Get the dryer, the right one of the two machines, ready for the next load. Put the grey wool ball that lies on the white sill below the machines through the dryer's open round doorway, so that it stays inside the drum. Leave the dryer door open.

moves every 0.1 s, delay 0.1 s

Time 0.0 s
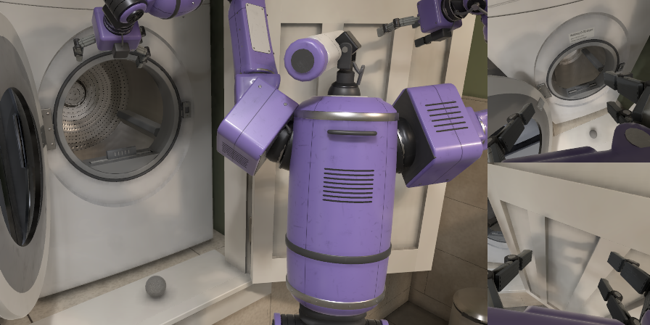C520 R603517563454539580587504549128e691553506 L415531531460552575588498548128e498485544

hold
L500507501499501499500
L499519501497504498500
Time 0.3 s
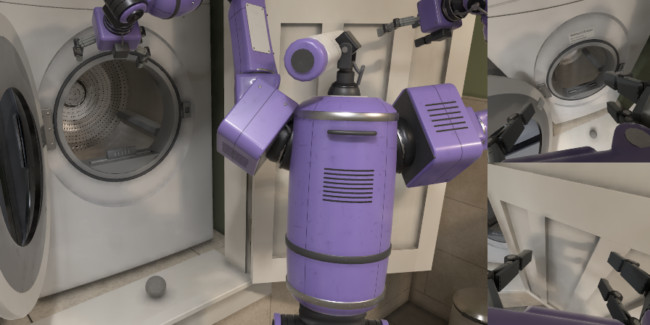C520 R603517563454539580587504549128e691553506 L415532531461553575588498547128e497485544

L497534502495507498500
L496547503494509497497
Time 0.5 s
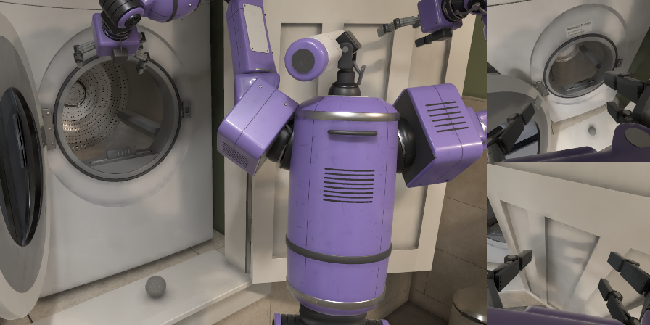C520 R604517563454539580587504549128e691553506 L414539532465556575590499543128e493486544

L496553504493510496500
L497554504492510496500
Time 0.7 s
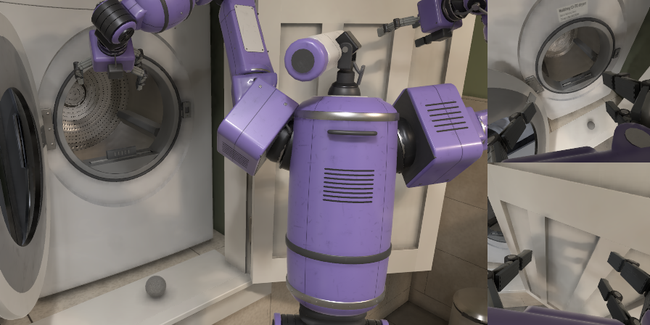C520 R603517563454539580587504549128e691553506 L413551532473561575593498535125e486487544

L498554503492510496500
L498554503493510497500
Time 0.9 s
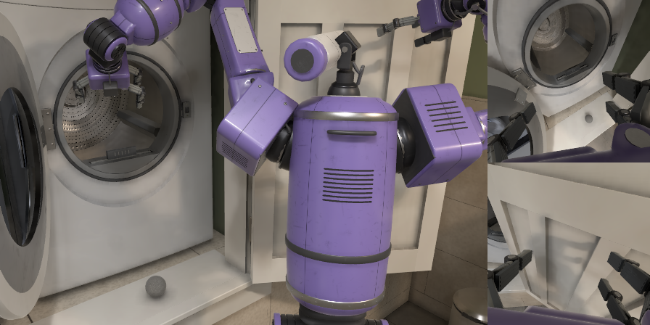C520 R603517563454539580587504549128e691553506 L413563533481566573596497528125e479490544

L498554503493510497500
L498554503494510498496
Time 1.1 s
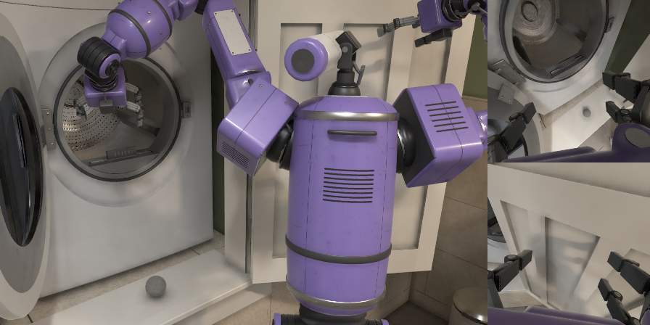C520 R603517563454539580587504549128e691553506 L412575534488570571598496520125e472493544

L498554504494510498500
L498554504494510498500
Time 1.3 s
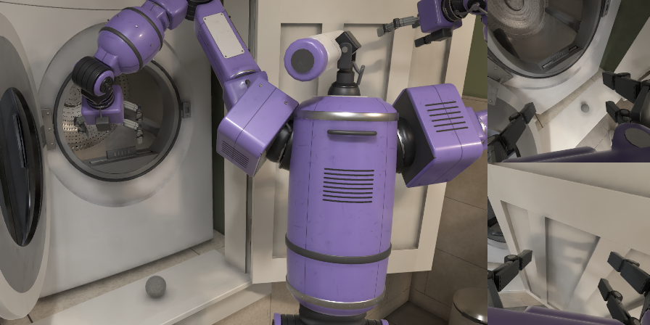C520 R603517563454539580587504549128e691553506 L412588535495573569599496512125e465497543

L499553505495509499500
L500553505496509499500
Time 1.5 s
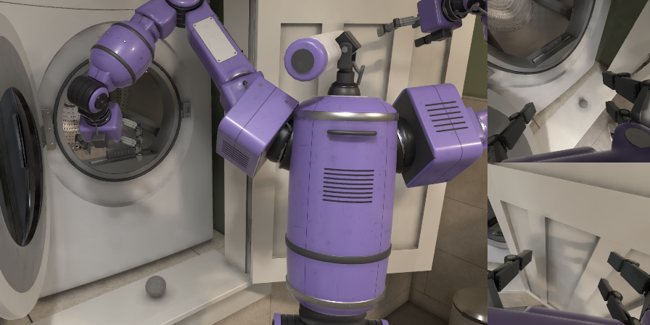C520 R603517563454539580587504549128e691553506 L412597536500575567600495506125e461499543

L500553505496509499497
L500553506497508500497
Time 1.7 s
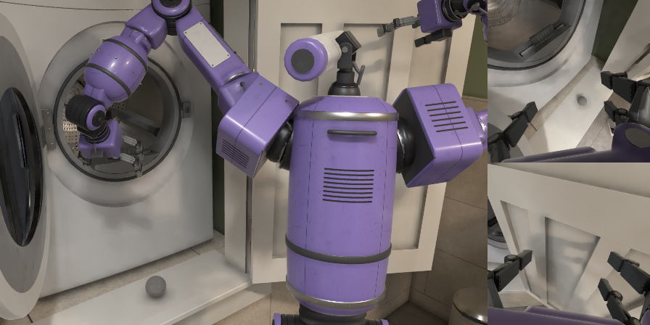C520 R603517563454539580587504549128e691553506 L412612538507577564600494497119e451506541

L501553506497508500500
L503552507497508499500
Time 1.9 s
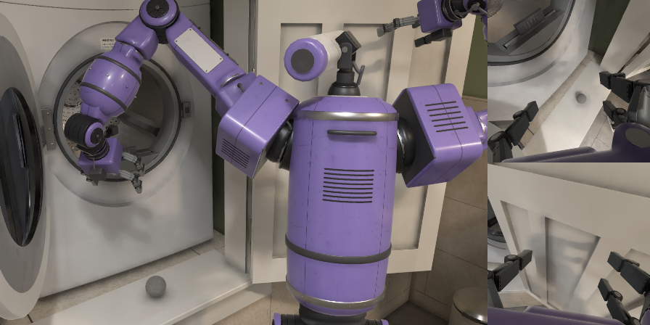C520 R603517563454539580587504549128e691553506 L412624539511578562599493491118e445512539

L503552508497507499500
L503552509498506500500
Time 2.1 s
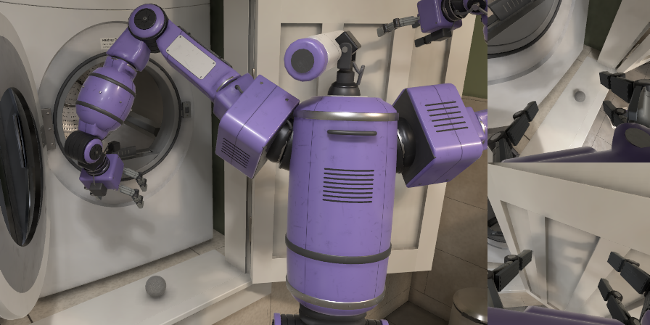C520 R603517563454539580587504549128e691553506 L413636541516579560598492485118e439517536

L504553508498506500497
L506552509497506500496
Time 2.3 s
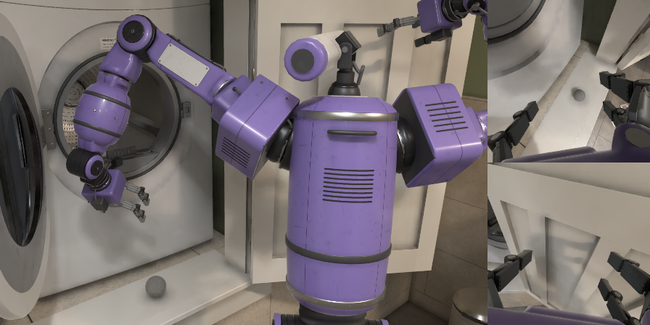C520 R603517563454539580587504549128e691553506 L414648543519579558598492480115e432524531

L506551509497505501500e476527469
L507551510498504501500e474531455
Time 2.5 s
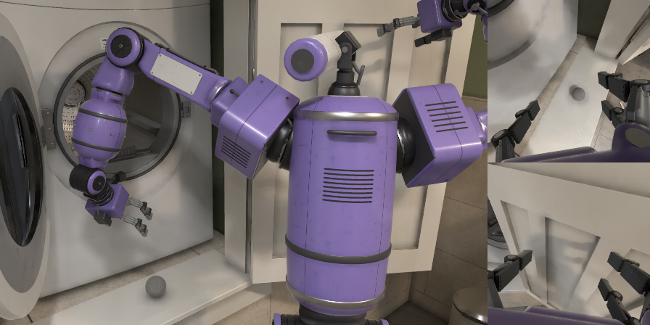C520 R603517563454539580587504549128e691553506 L415659545521580556597492476114e427530524

L509551510498503501500e477537455
L509551510498503501500e482543462
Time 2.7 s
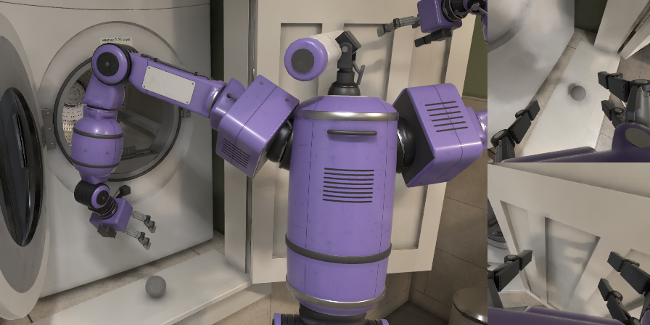C520 R603517563454539580587504549128e691553506 L417671548522581555596492473114e421539513

L509546509499502502500e487542469
L507536508e493536476
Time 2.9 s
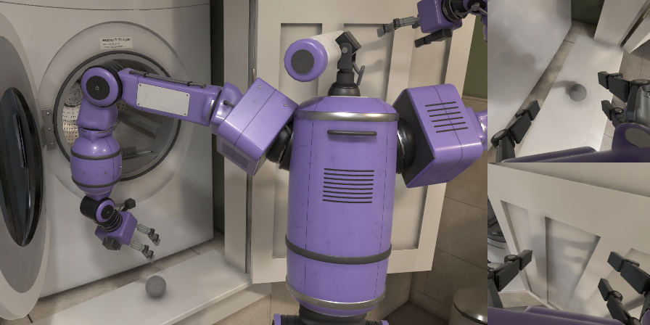C520 R603517563454539580587504549128e691553506 L418680549523581554595492471114e419544509

L506527505499500501500e496527483
L504520503e498520488
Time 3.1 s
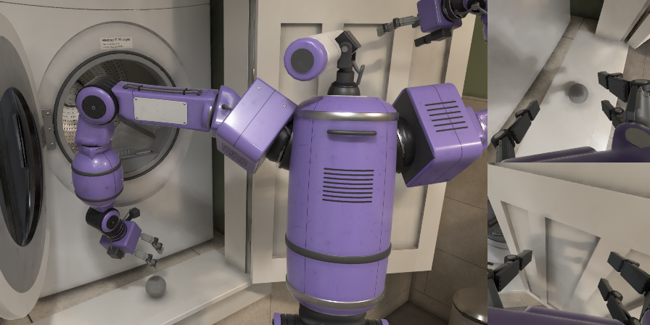C520 R603517563454539580587504549128e691553506 L420688551523582553595493471114e417556502

L502511502e499512493
L501504501
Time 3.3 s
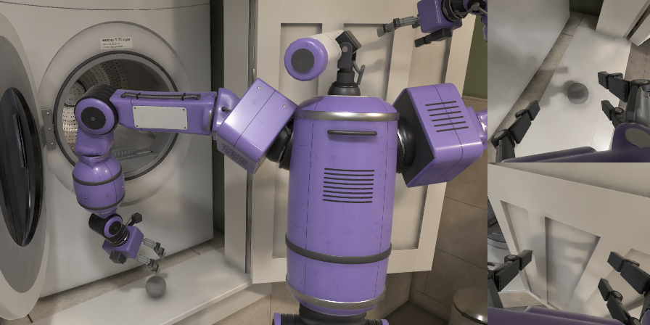C520 R603517563454539580587504549128e691553506 L421691552522582553595493471114e417558501

L500501501500500501500
L500500500
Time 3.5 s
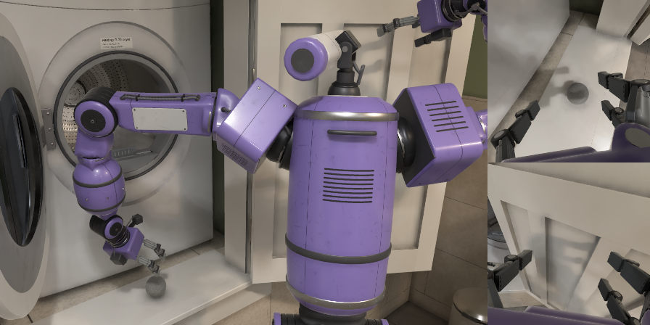C520 R603517563454539580587504549128e691553506 L421691552522582553595494471114e417559500

hold
hold
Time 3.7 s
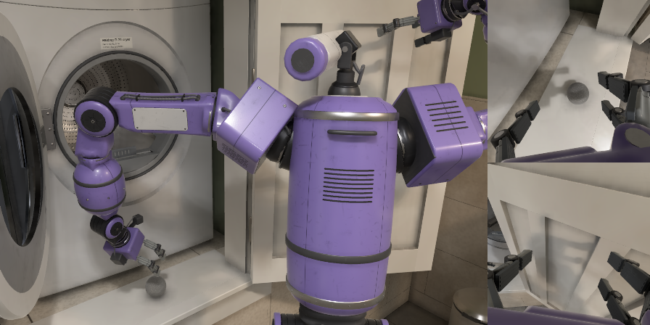C520 R603517563454539580587504549128e691553506 L421691552522582553595494471114e417559500

L502506501
L506517504500500501490
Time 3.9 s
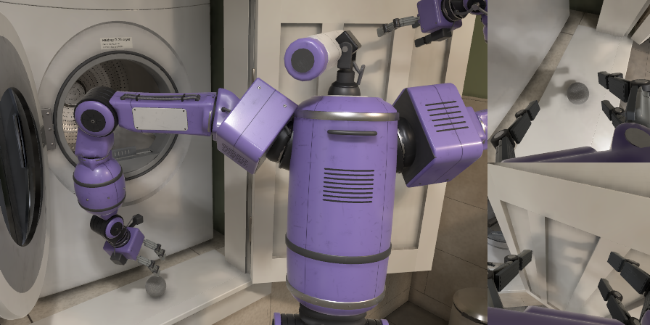C520 R603517563454539580587504549128e691553506 L421692552522582553595494471114e417560500

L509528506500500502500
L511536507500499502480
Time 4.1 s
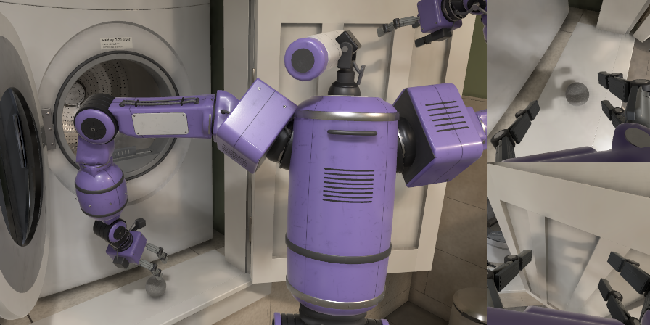C520 R603517563454539580587504549128e691553506 L423698553521582553595495470114e417567497

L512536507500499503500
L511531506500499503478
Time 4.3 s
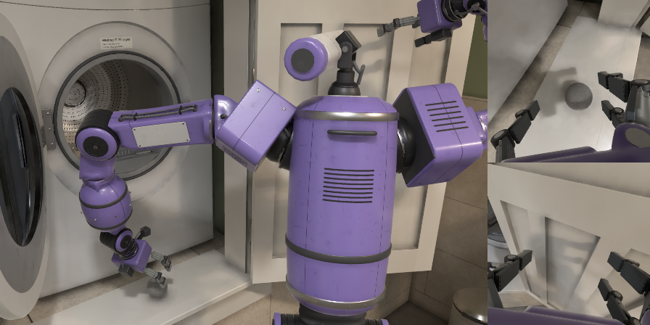C520 R603517563454539580587504549128e691553506 L425705554520582553596496471113e417572496

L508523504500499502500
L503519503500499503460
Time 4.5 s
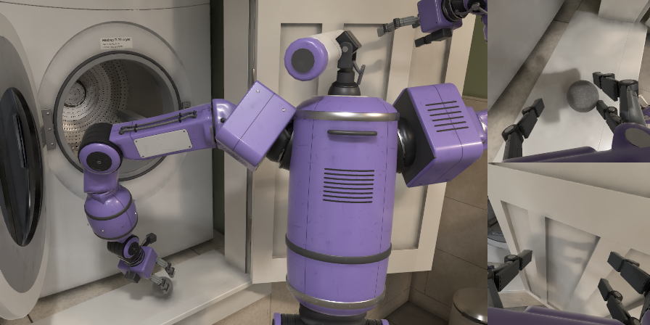C520 R604517563454539580587504549128e691553506 L428712555518583553596498471092e419582493

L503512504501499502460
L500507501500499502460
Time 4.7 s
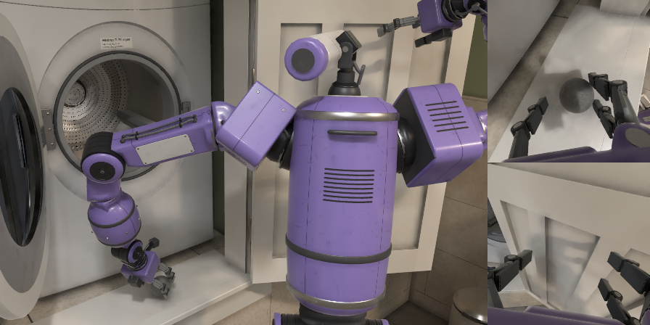C520 R603517563454539580587504549128e691553506 L429715556516583554596499472069e420585491

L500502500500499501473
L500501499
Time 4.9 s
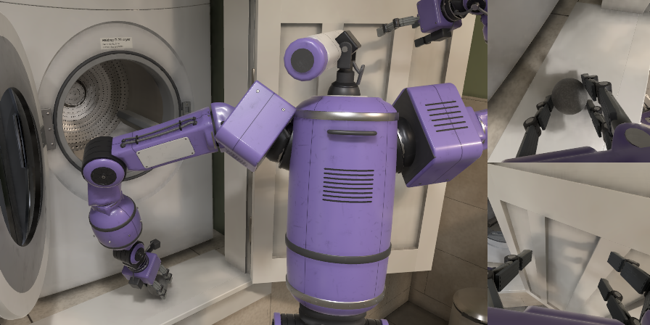C520 R603517563454539580587504549128e691553506 L429715556515583554596500473058e420586490

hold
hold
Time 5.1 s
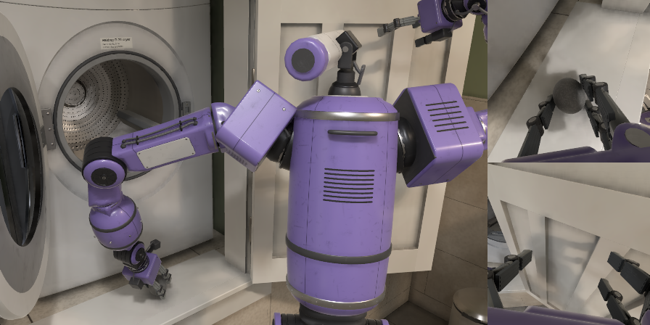C520 R604517563454539580587504549128e691553506 L429715556515583554596500473051e420586490

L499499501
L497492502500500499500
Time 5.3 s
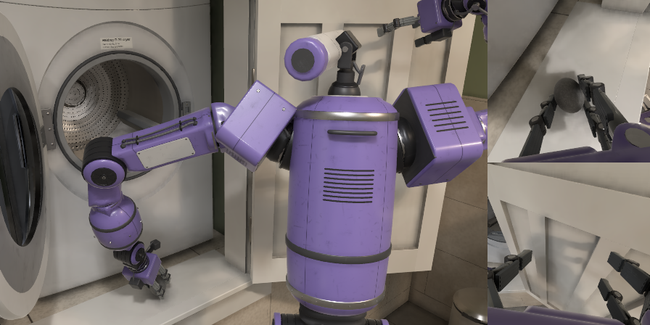C520 R603517563454539580587504549128e691553506 L429715556515583554596500473047e420586490

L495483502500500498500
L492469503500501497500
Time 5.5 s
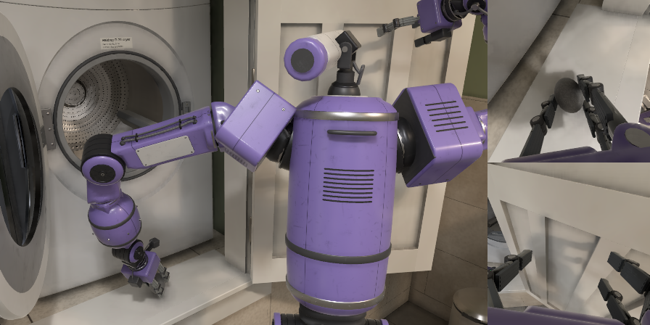C520 R603517563454539580587504549128e691553506 L428711557516583554596499473045e419582492

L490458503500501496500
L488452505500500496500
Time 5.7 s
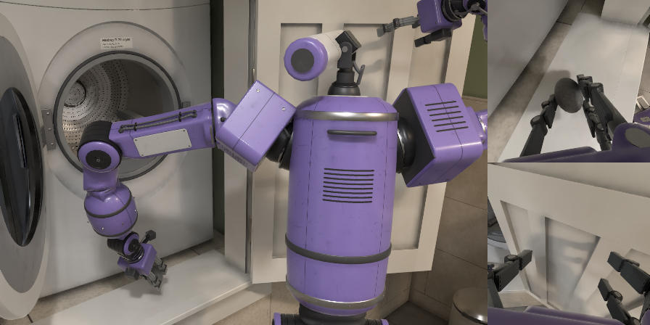C520 R603517563454539580587504549128e691553506 L426702557519582554596496472045e417572496

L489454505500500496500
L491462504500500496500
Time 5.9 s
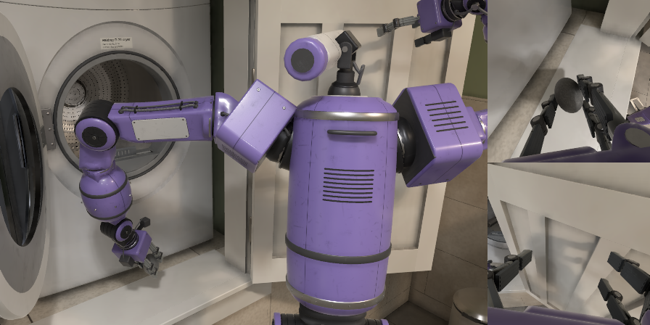C520 R603517563454539580587504549128e691553506 L424694558520582554596494473045e417566498

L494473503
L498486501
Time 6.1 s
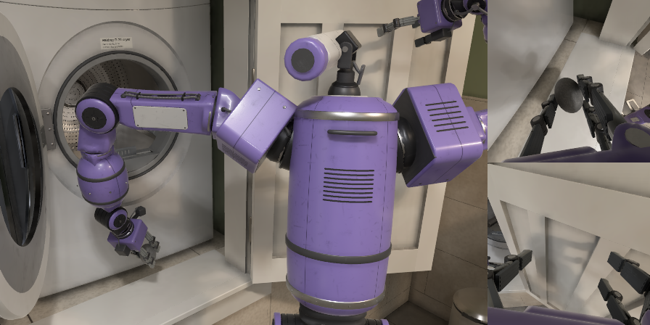C520 R603517563454539580587504549128e691553506 L422686559522581554596492473045e417555503

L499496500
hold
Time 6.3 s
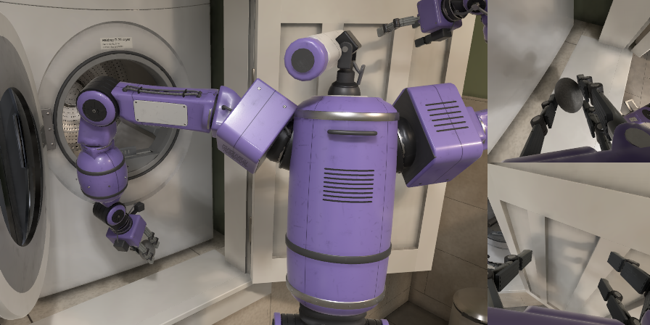C520 R603517563454539580587504549128e691553506 L421685559523581553596491473045e417554504

hold
L498489502501498499500
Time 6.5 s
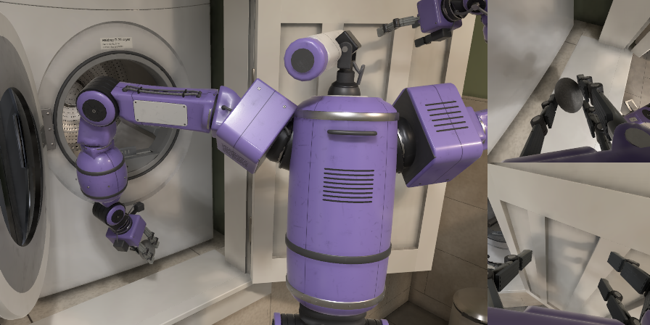C520 R603517563454539580587504549128e691553506 L421685559523581554596491473045e417554504

L496476504501497499500
L494463506501496499500
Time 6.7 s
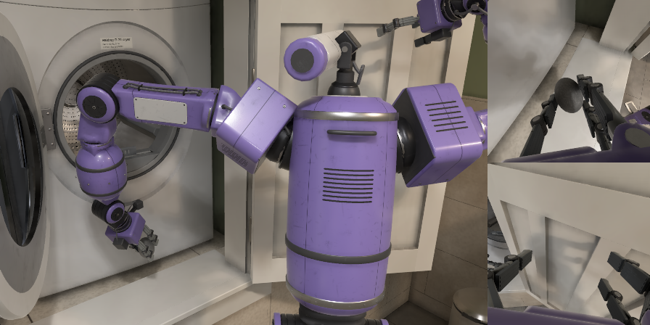C520 R603517563454539580587504549128e691553506 L420680560522581555596491475045e418548507

L493454507501495499500
L492450508502495499500
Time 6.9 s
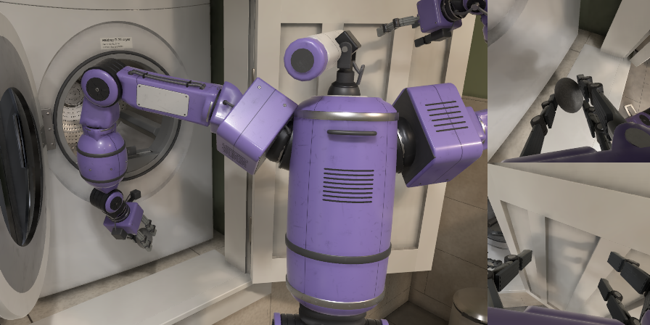C520 R603517563454539580587504549128e691553506 L419669562520580556597490479045e421538513

L493449509502495499500
L492449510502494499500e528457531
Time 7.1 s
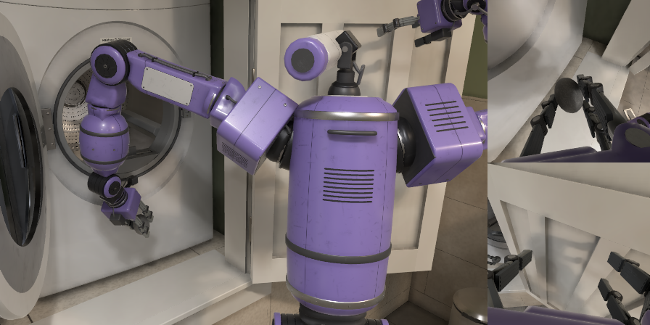C520 R603517563454539580587504549128e691553506 L417658563518579558598490483045e427528520

L492449510502493499500e531460530
L493450511503493500500e534464531
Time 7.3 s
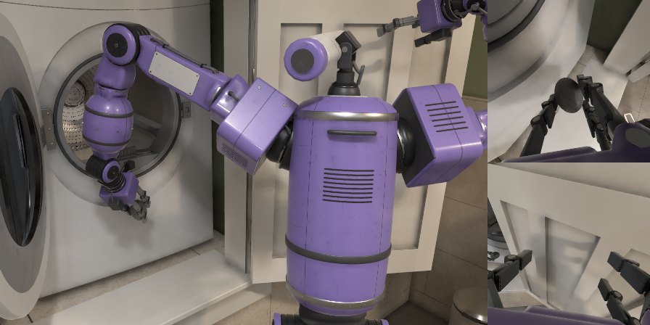C520 R603517563454539580587504549128e691553506 L415650565516579560599490487045e430523523

L492449513503492501500e537467530
L491451513502492501500e540473533
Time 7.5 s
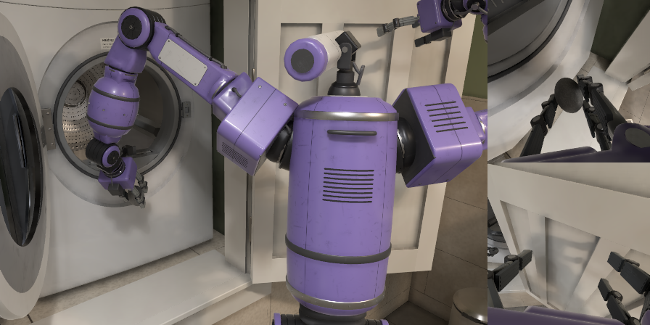C520 R603517563454539580587504549128e691553506 L414638568512577562599491492045e438515530

L491451516502492501500e541476529
L490453519502491501500e542480528
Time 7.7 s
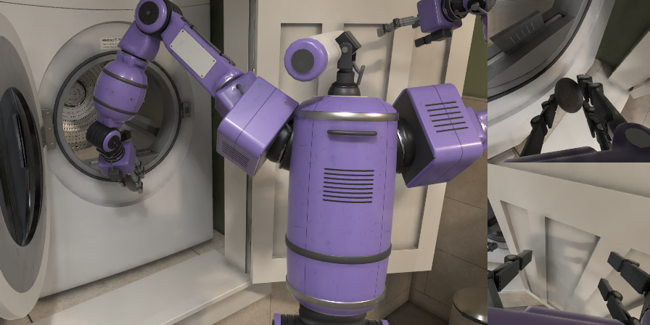C520 R603517563454539580587504549128e691553506 L411624571506576564600492500045e451505540

L488454523502490501500e540482522
L486457527502490502500
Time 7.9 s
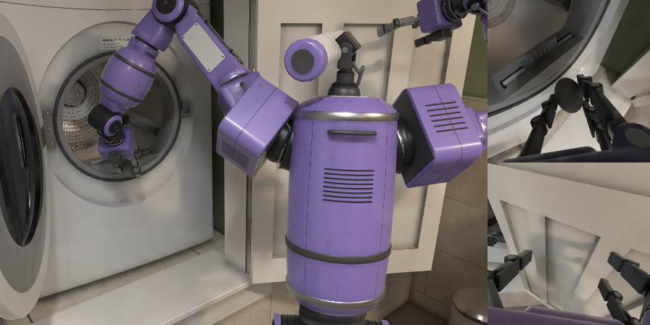C520 R603517563454539580587504549128e691553506 L409614576500576565599493508045e461502545

L484460530502489502500
L481466534502488503500
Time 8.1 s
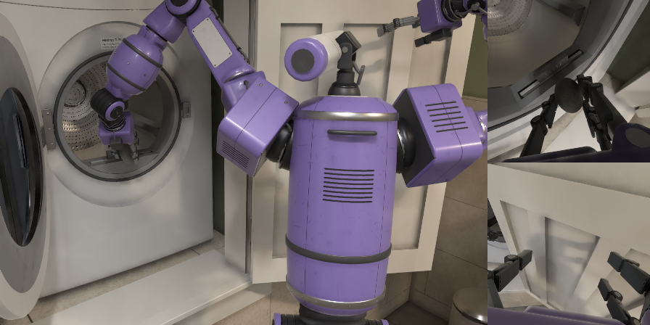C520 R603517563454539580587504549128e691553506 L405605583493575566599494516045e468498547

L479472538503488504500
L476482542504488504500e511503511
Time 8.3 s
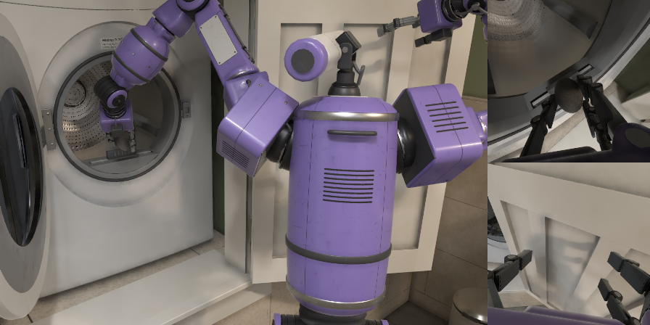C520 R603517563454539580587504549128e691553506 L401599591485573567597497525045e473497550

L473491544504489504500e505508513
L471501542504490504500e498517518
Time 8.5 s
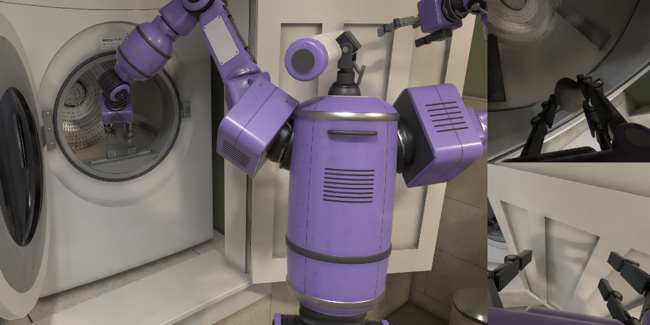C520 R604517563454539580587504549128e691553506 L397597599479571567595498531045e474498551

L470510541504491504500e491522518
L470517539503494503500e483527517
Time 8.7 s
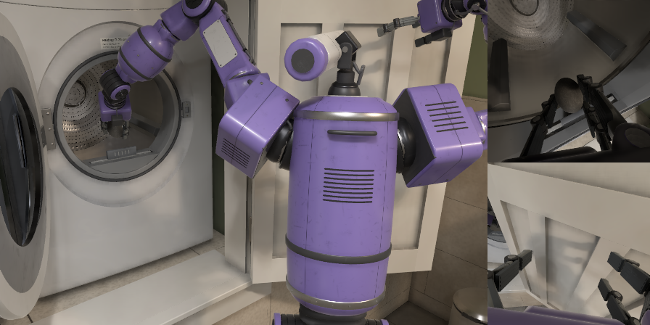C520 R603517563454539580587504549128e691553506 L389598611471568567592500539045e472504557

L470522537502496502500e479532516
Re500499501 L469525534501497501500e483541522
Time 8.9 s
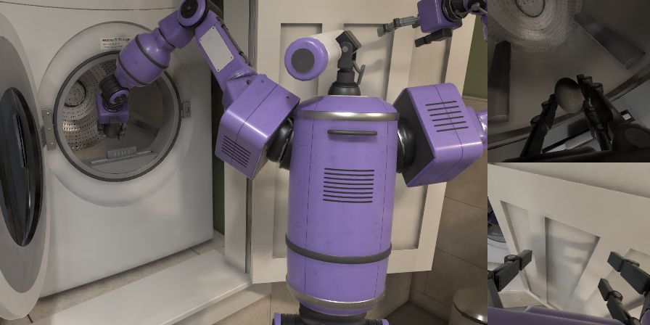C520 R603517563454539580587504549128e691553506 L382603619469567567591500542045e467511561

L469527532500498501500e491553531
L471527533499499500500e494562532
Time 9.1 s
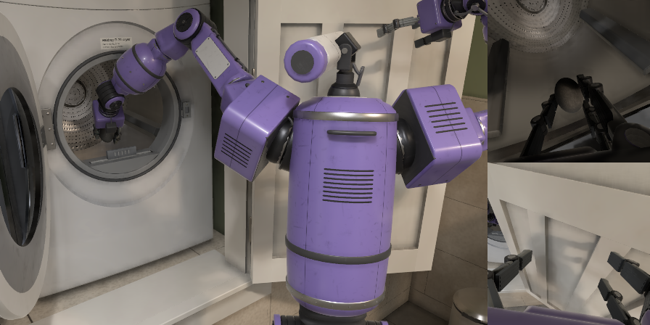C520 R603517563454539580587504549128e691553506 L375608627467567567590501543045e465523568

L474533532498500499500e493571529
L476535532496500498500e490575521
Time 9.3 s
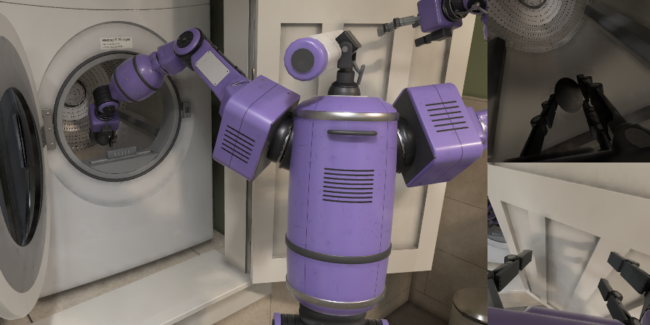C520 R603517563454539580587504549128e691553506 L371613632468569565590500544045e465530571

L477534531496499498500e484574509
L483534526496499498500e482567499
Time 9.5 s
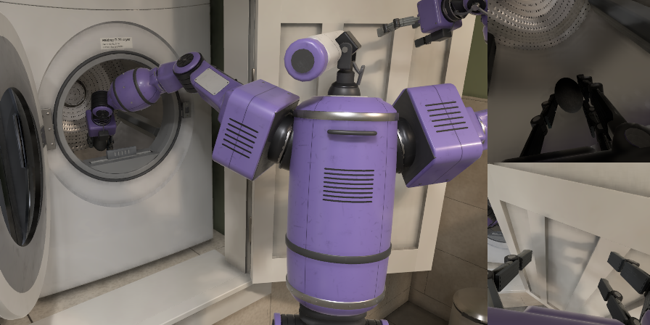C520 R603517563454539580587504549128e691553506 L365623642470572562590500544045e461555577

L488531519497500498500e480555491
L493527514498500499500e482542489
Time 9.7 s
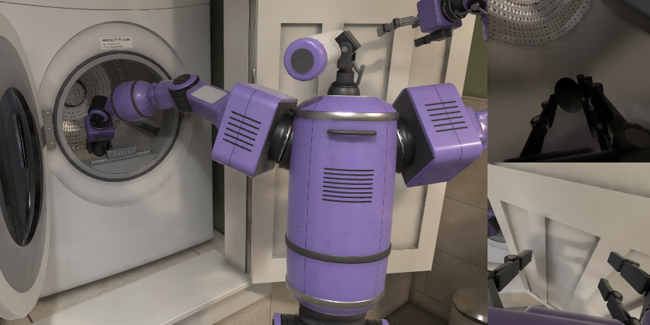C520 R603517563454539580587504549128e691553506 L363630646471575560590499544045e456567575

L494522510499500500500e484532488
L496515506500500500500e488521489
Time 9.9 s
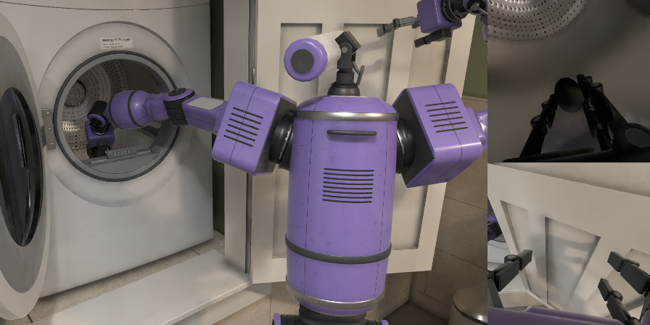C520 R603517563454539580587504549128e691553506 L362635649472576559590499544045e452575572

L497512502500499500540e493514492
L498506501500499501540
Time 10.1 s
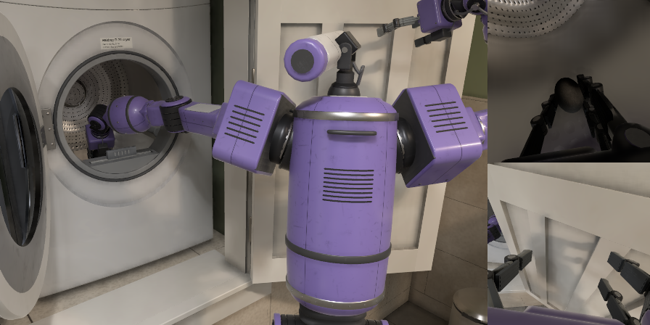C520 R603517563454539580587504549128e691553506 L362637650472576558589499545045e450578570

L499504500500500501540
L500502501500501500540
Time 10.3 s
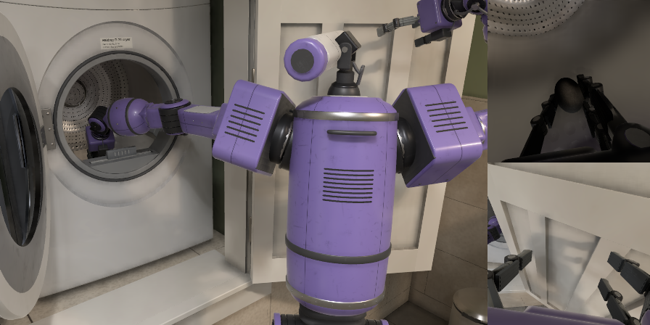C520 R603517563454539580587504549128e691553506 L361638650471576558589500545049e450579570

L500501500500500500537
L499500499
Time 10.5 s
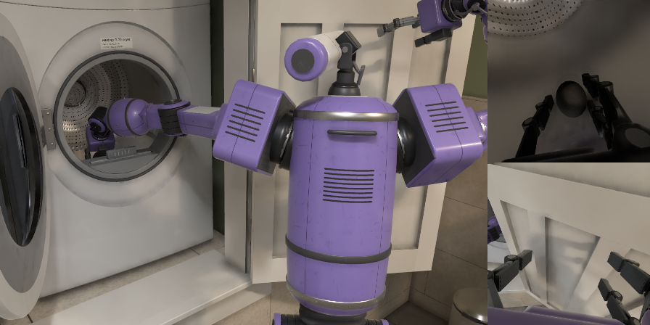C520 R603517563454539580587504549128e691553506 L361639650471576558589500545083e450579570

hold
hold
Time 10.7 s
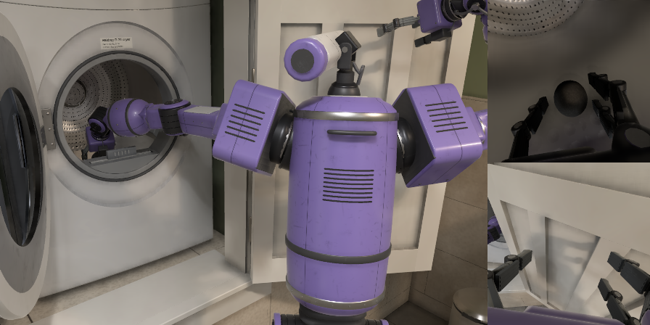C520 R603517563454539580587504549128e691553506 L361639650471576558589500545085e450579570

hold
hold
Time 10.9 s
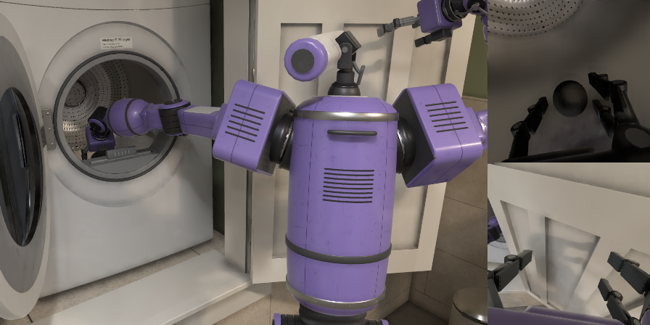C520 R603517563454539580587504549128e691553506 L361639650471576558589500545086e450579570

hold
L501492499501501500500
L503482497502502500500
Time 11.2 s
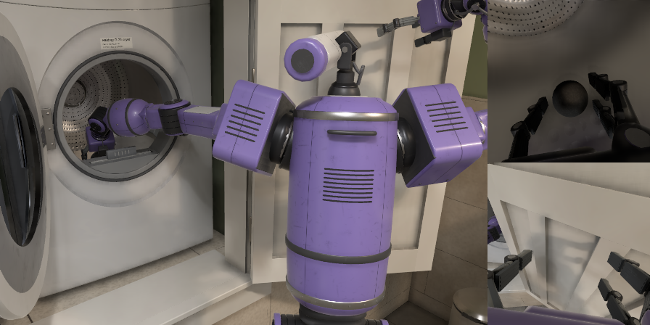C520 R603517563454539580587504549128e691553506 L361637650471576559590500544086e451578571

L506473495504503501500
L508466491505504502500
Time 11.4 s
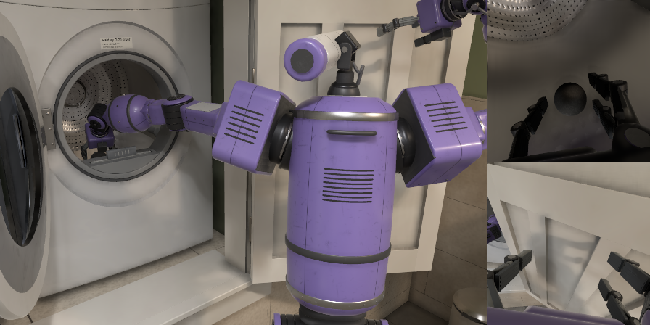C520 R603517563454539580587504549128e691553506 L363632649472574562591499542086e455573574

L513460484507504502500
L517457477508504503500
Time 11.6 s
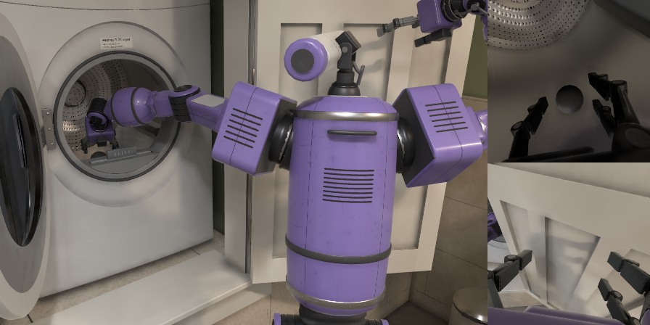C520 R603517563454539580587504549128e691553506 L365623645473570567592498539086e461565578

L521460470509505503500
L523465465509505503500
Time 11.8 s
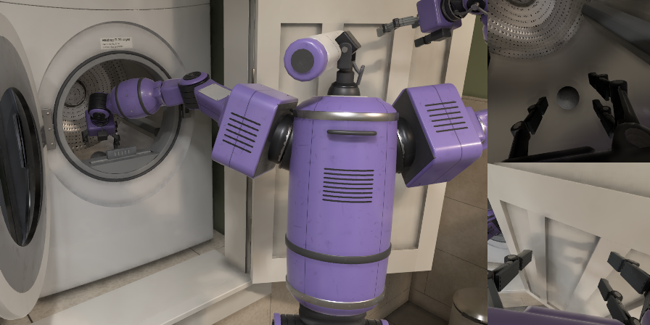C520 R603517563454539580587504549128e691553506 L370614639474564572593498536086e467556580

L523471461508505502500
L524476459506506501500
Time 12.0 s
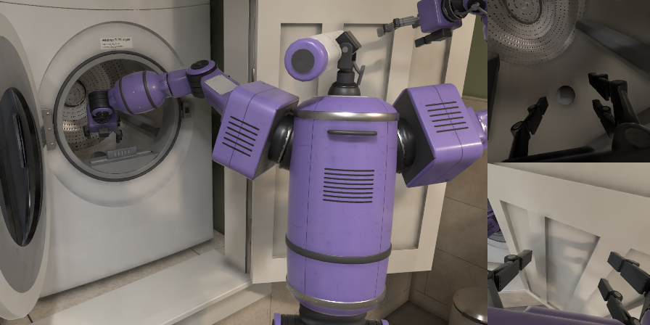C520 R603517563454539580587504549128e691553506 L375607630475558577595498532086e472549581

L523479456504507500500e505475496
L523482455501508499500e500477494
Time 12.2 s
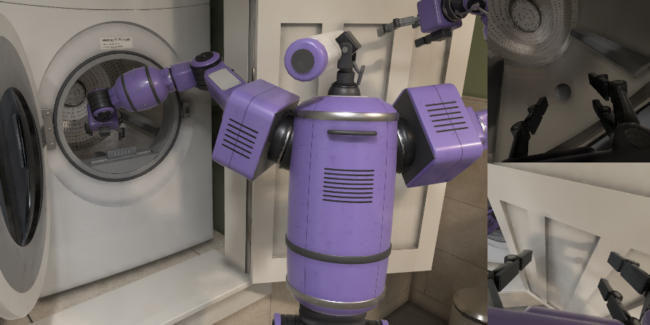C520 R603517563454539580587504549128e691553506 L381602620478555581596497528086e474543581

L522485453498508498500e498482493
L522489451495508498500e497486494
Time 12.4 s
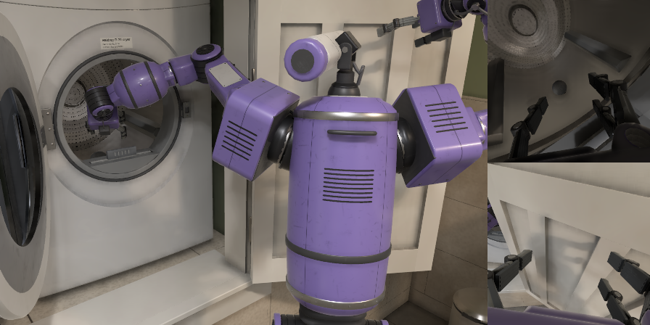C520 R603517563454539580587504549128e691553506 L386599610483556581597497522086e474539580

L521492450493507498500
L522496450492505498500
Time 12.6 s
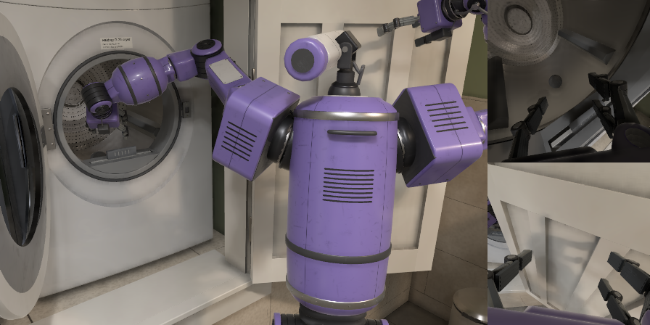C520 R603517563454539579587504549128e691553506 L390597599488560579598497518086e474537579

L522496450491504498500e500493497
L522499451490503499500e500484493
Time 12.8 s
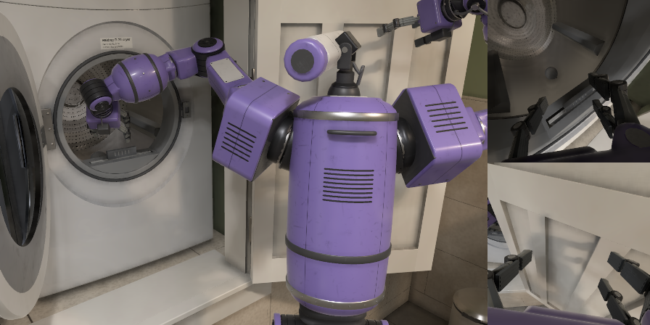C520 R603517563454539580587504549128e691553506 L395596588490565575599498515086e475535578

L518501457491503500500e500485494
L514501466492502500500e500486494
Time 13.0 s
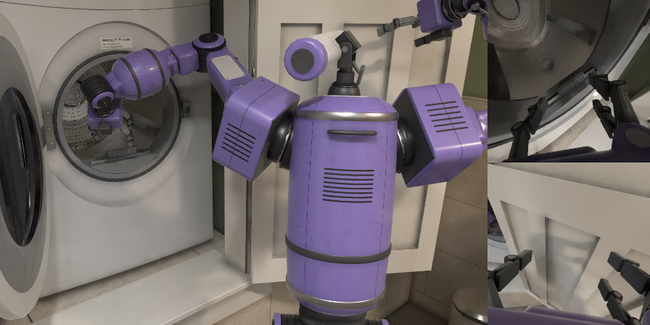C520 R603517563454539580587504549128e691553506 L400596578491569571599499513086e475531577

L510501476494501500500e500485493
L507501483496501499500e499488494
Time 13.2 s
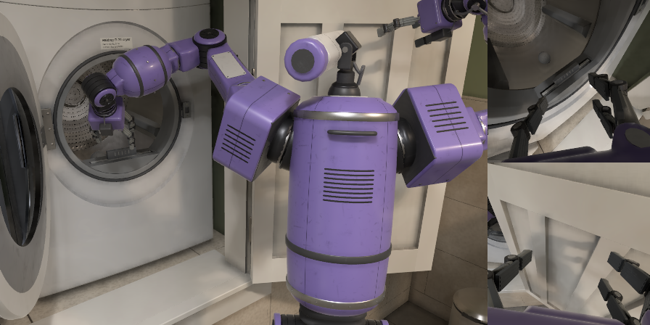C520 R603517563454539580587504549128e691553506 L402596573491572569599500513086e475528575

L504501490497501499500
hold
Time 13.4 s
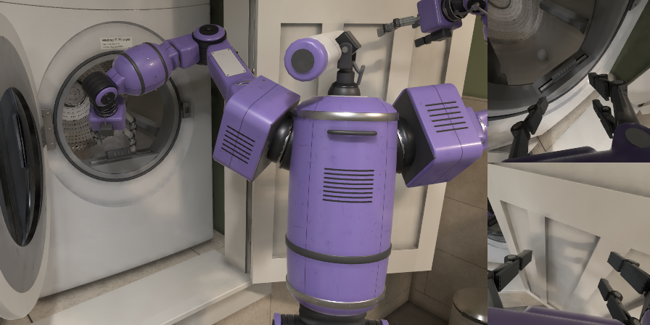C520 R603517563454539580587504549128e691553506 L403596570492574567599500512086e475527575

hold
hold
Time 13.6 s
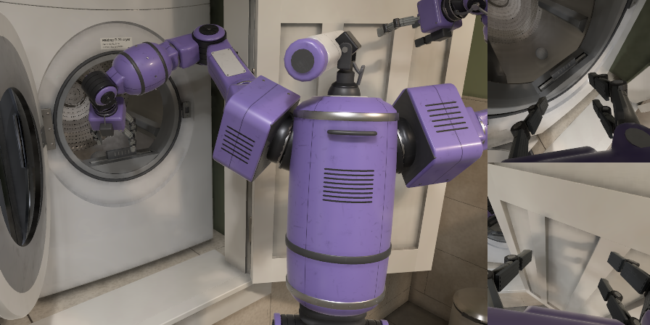C520 R603517563454539580587504549128e691553506 L403596570492574567599500512086e475527575

hold
hold
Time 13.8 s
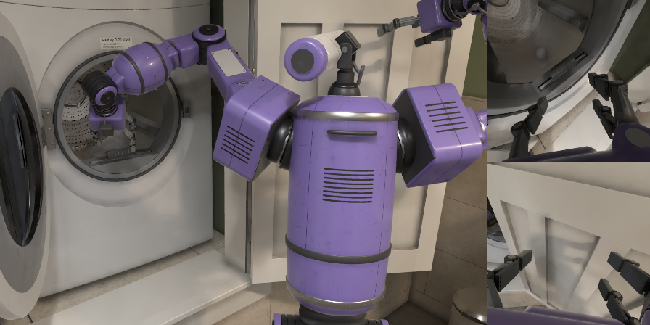C520 R603517563454539580587504549128e691553506 L403596570492574567599500512086e475527575

hold
hold
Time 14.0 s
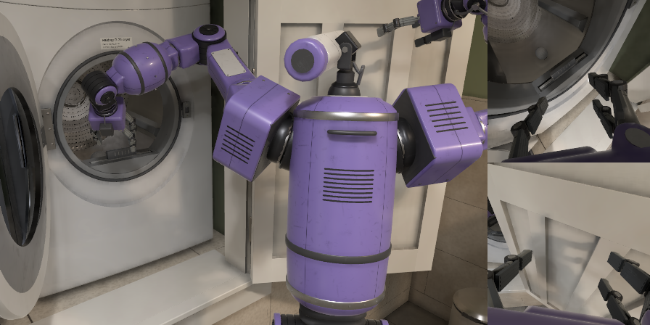C520 R603517563454539580587504549128e691553506 L403596570492574567599500512086e475527575

hold
hold
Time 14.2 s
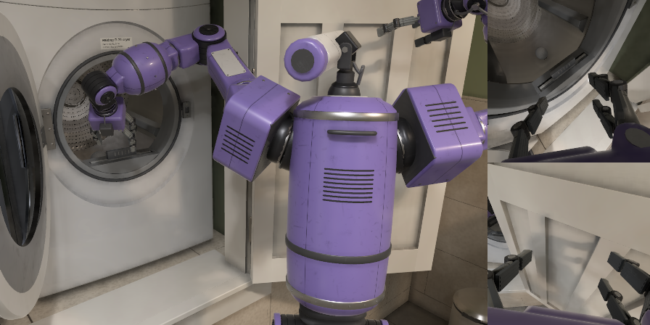C520 R603517563454539580587504549128e691553506 L403596570492574567599500512086e475527575

hold
hold
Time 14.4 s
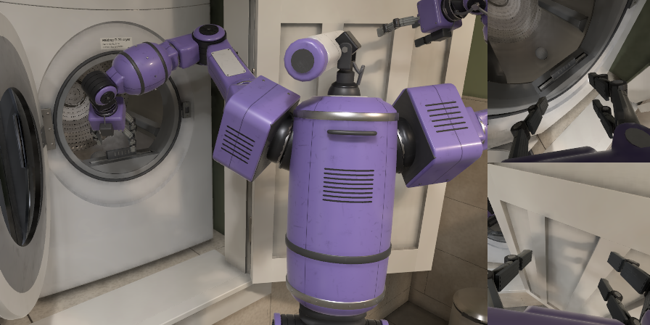C520 R603517563454539580587504549128e691553506 L403596570492574567599500512086e475527575

done
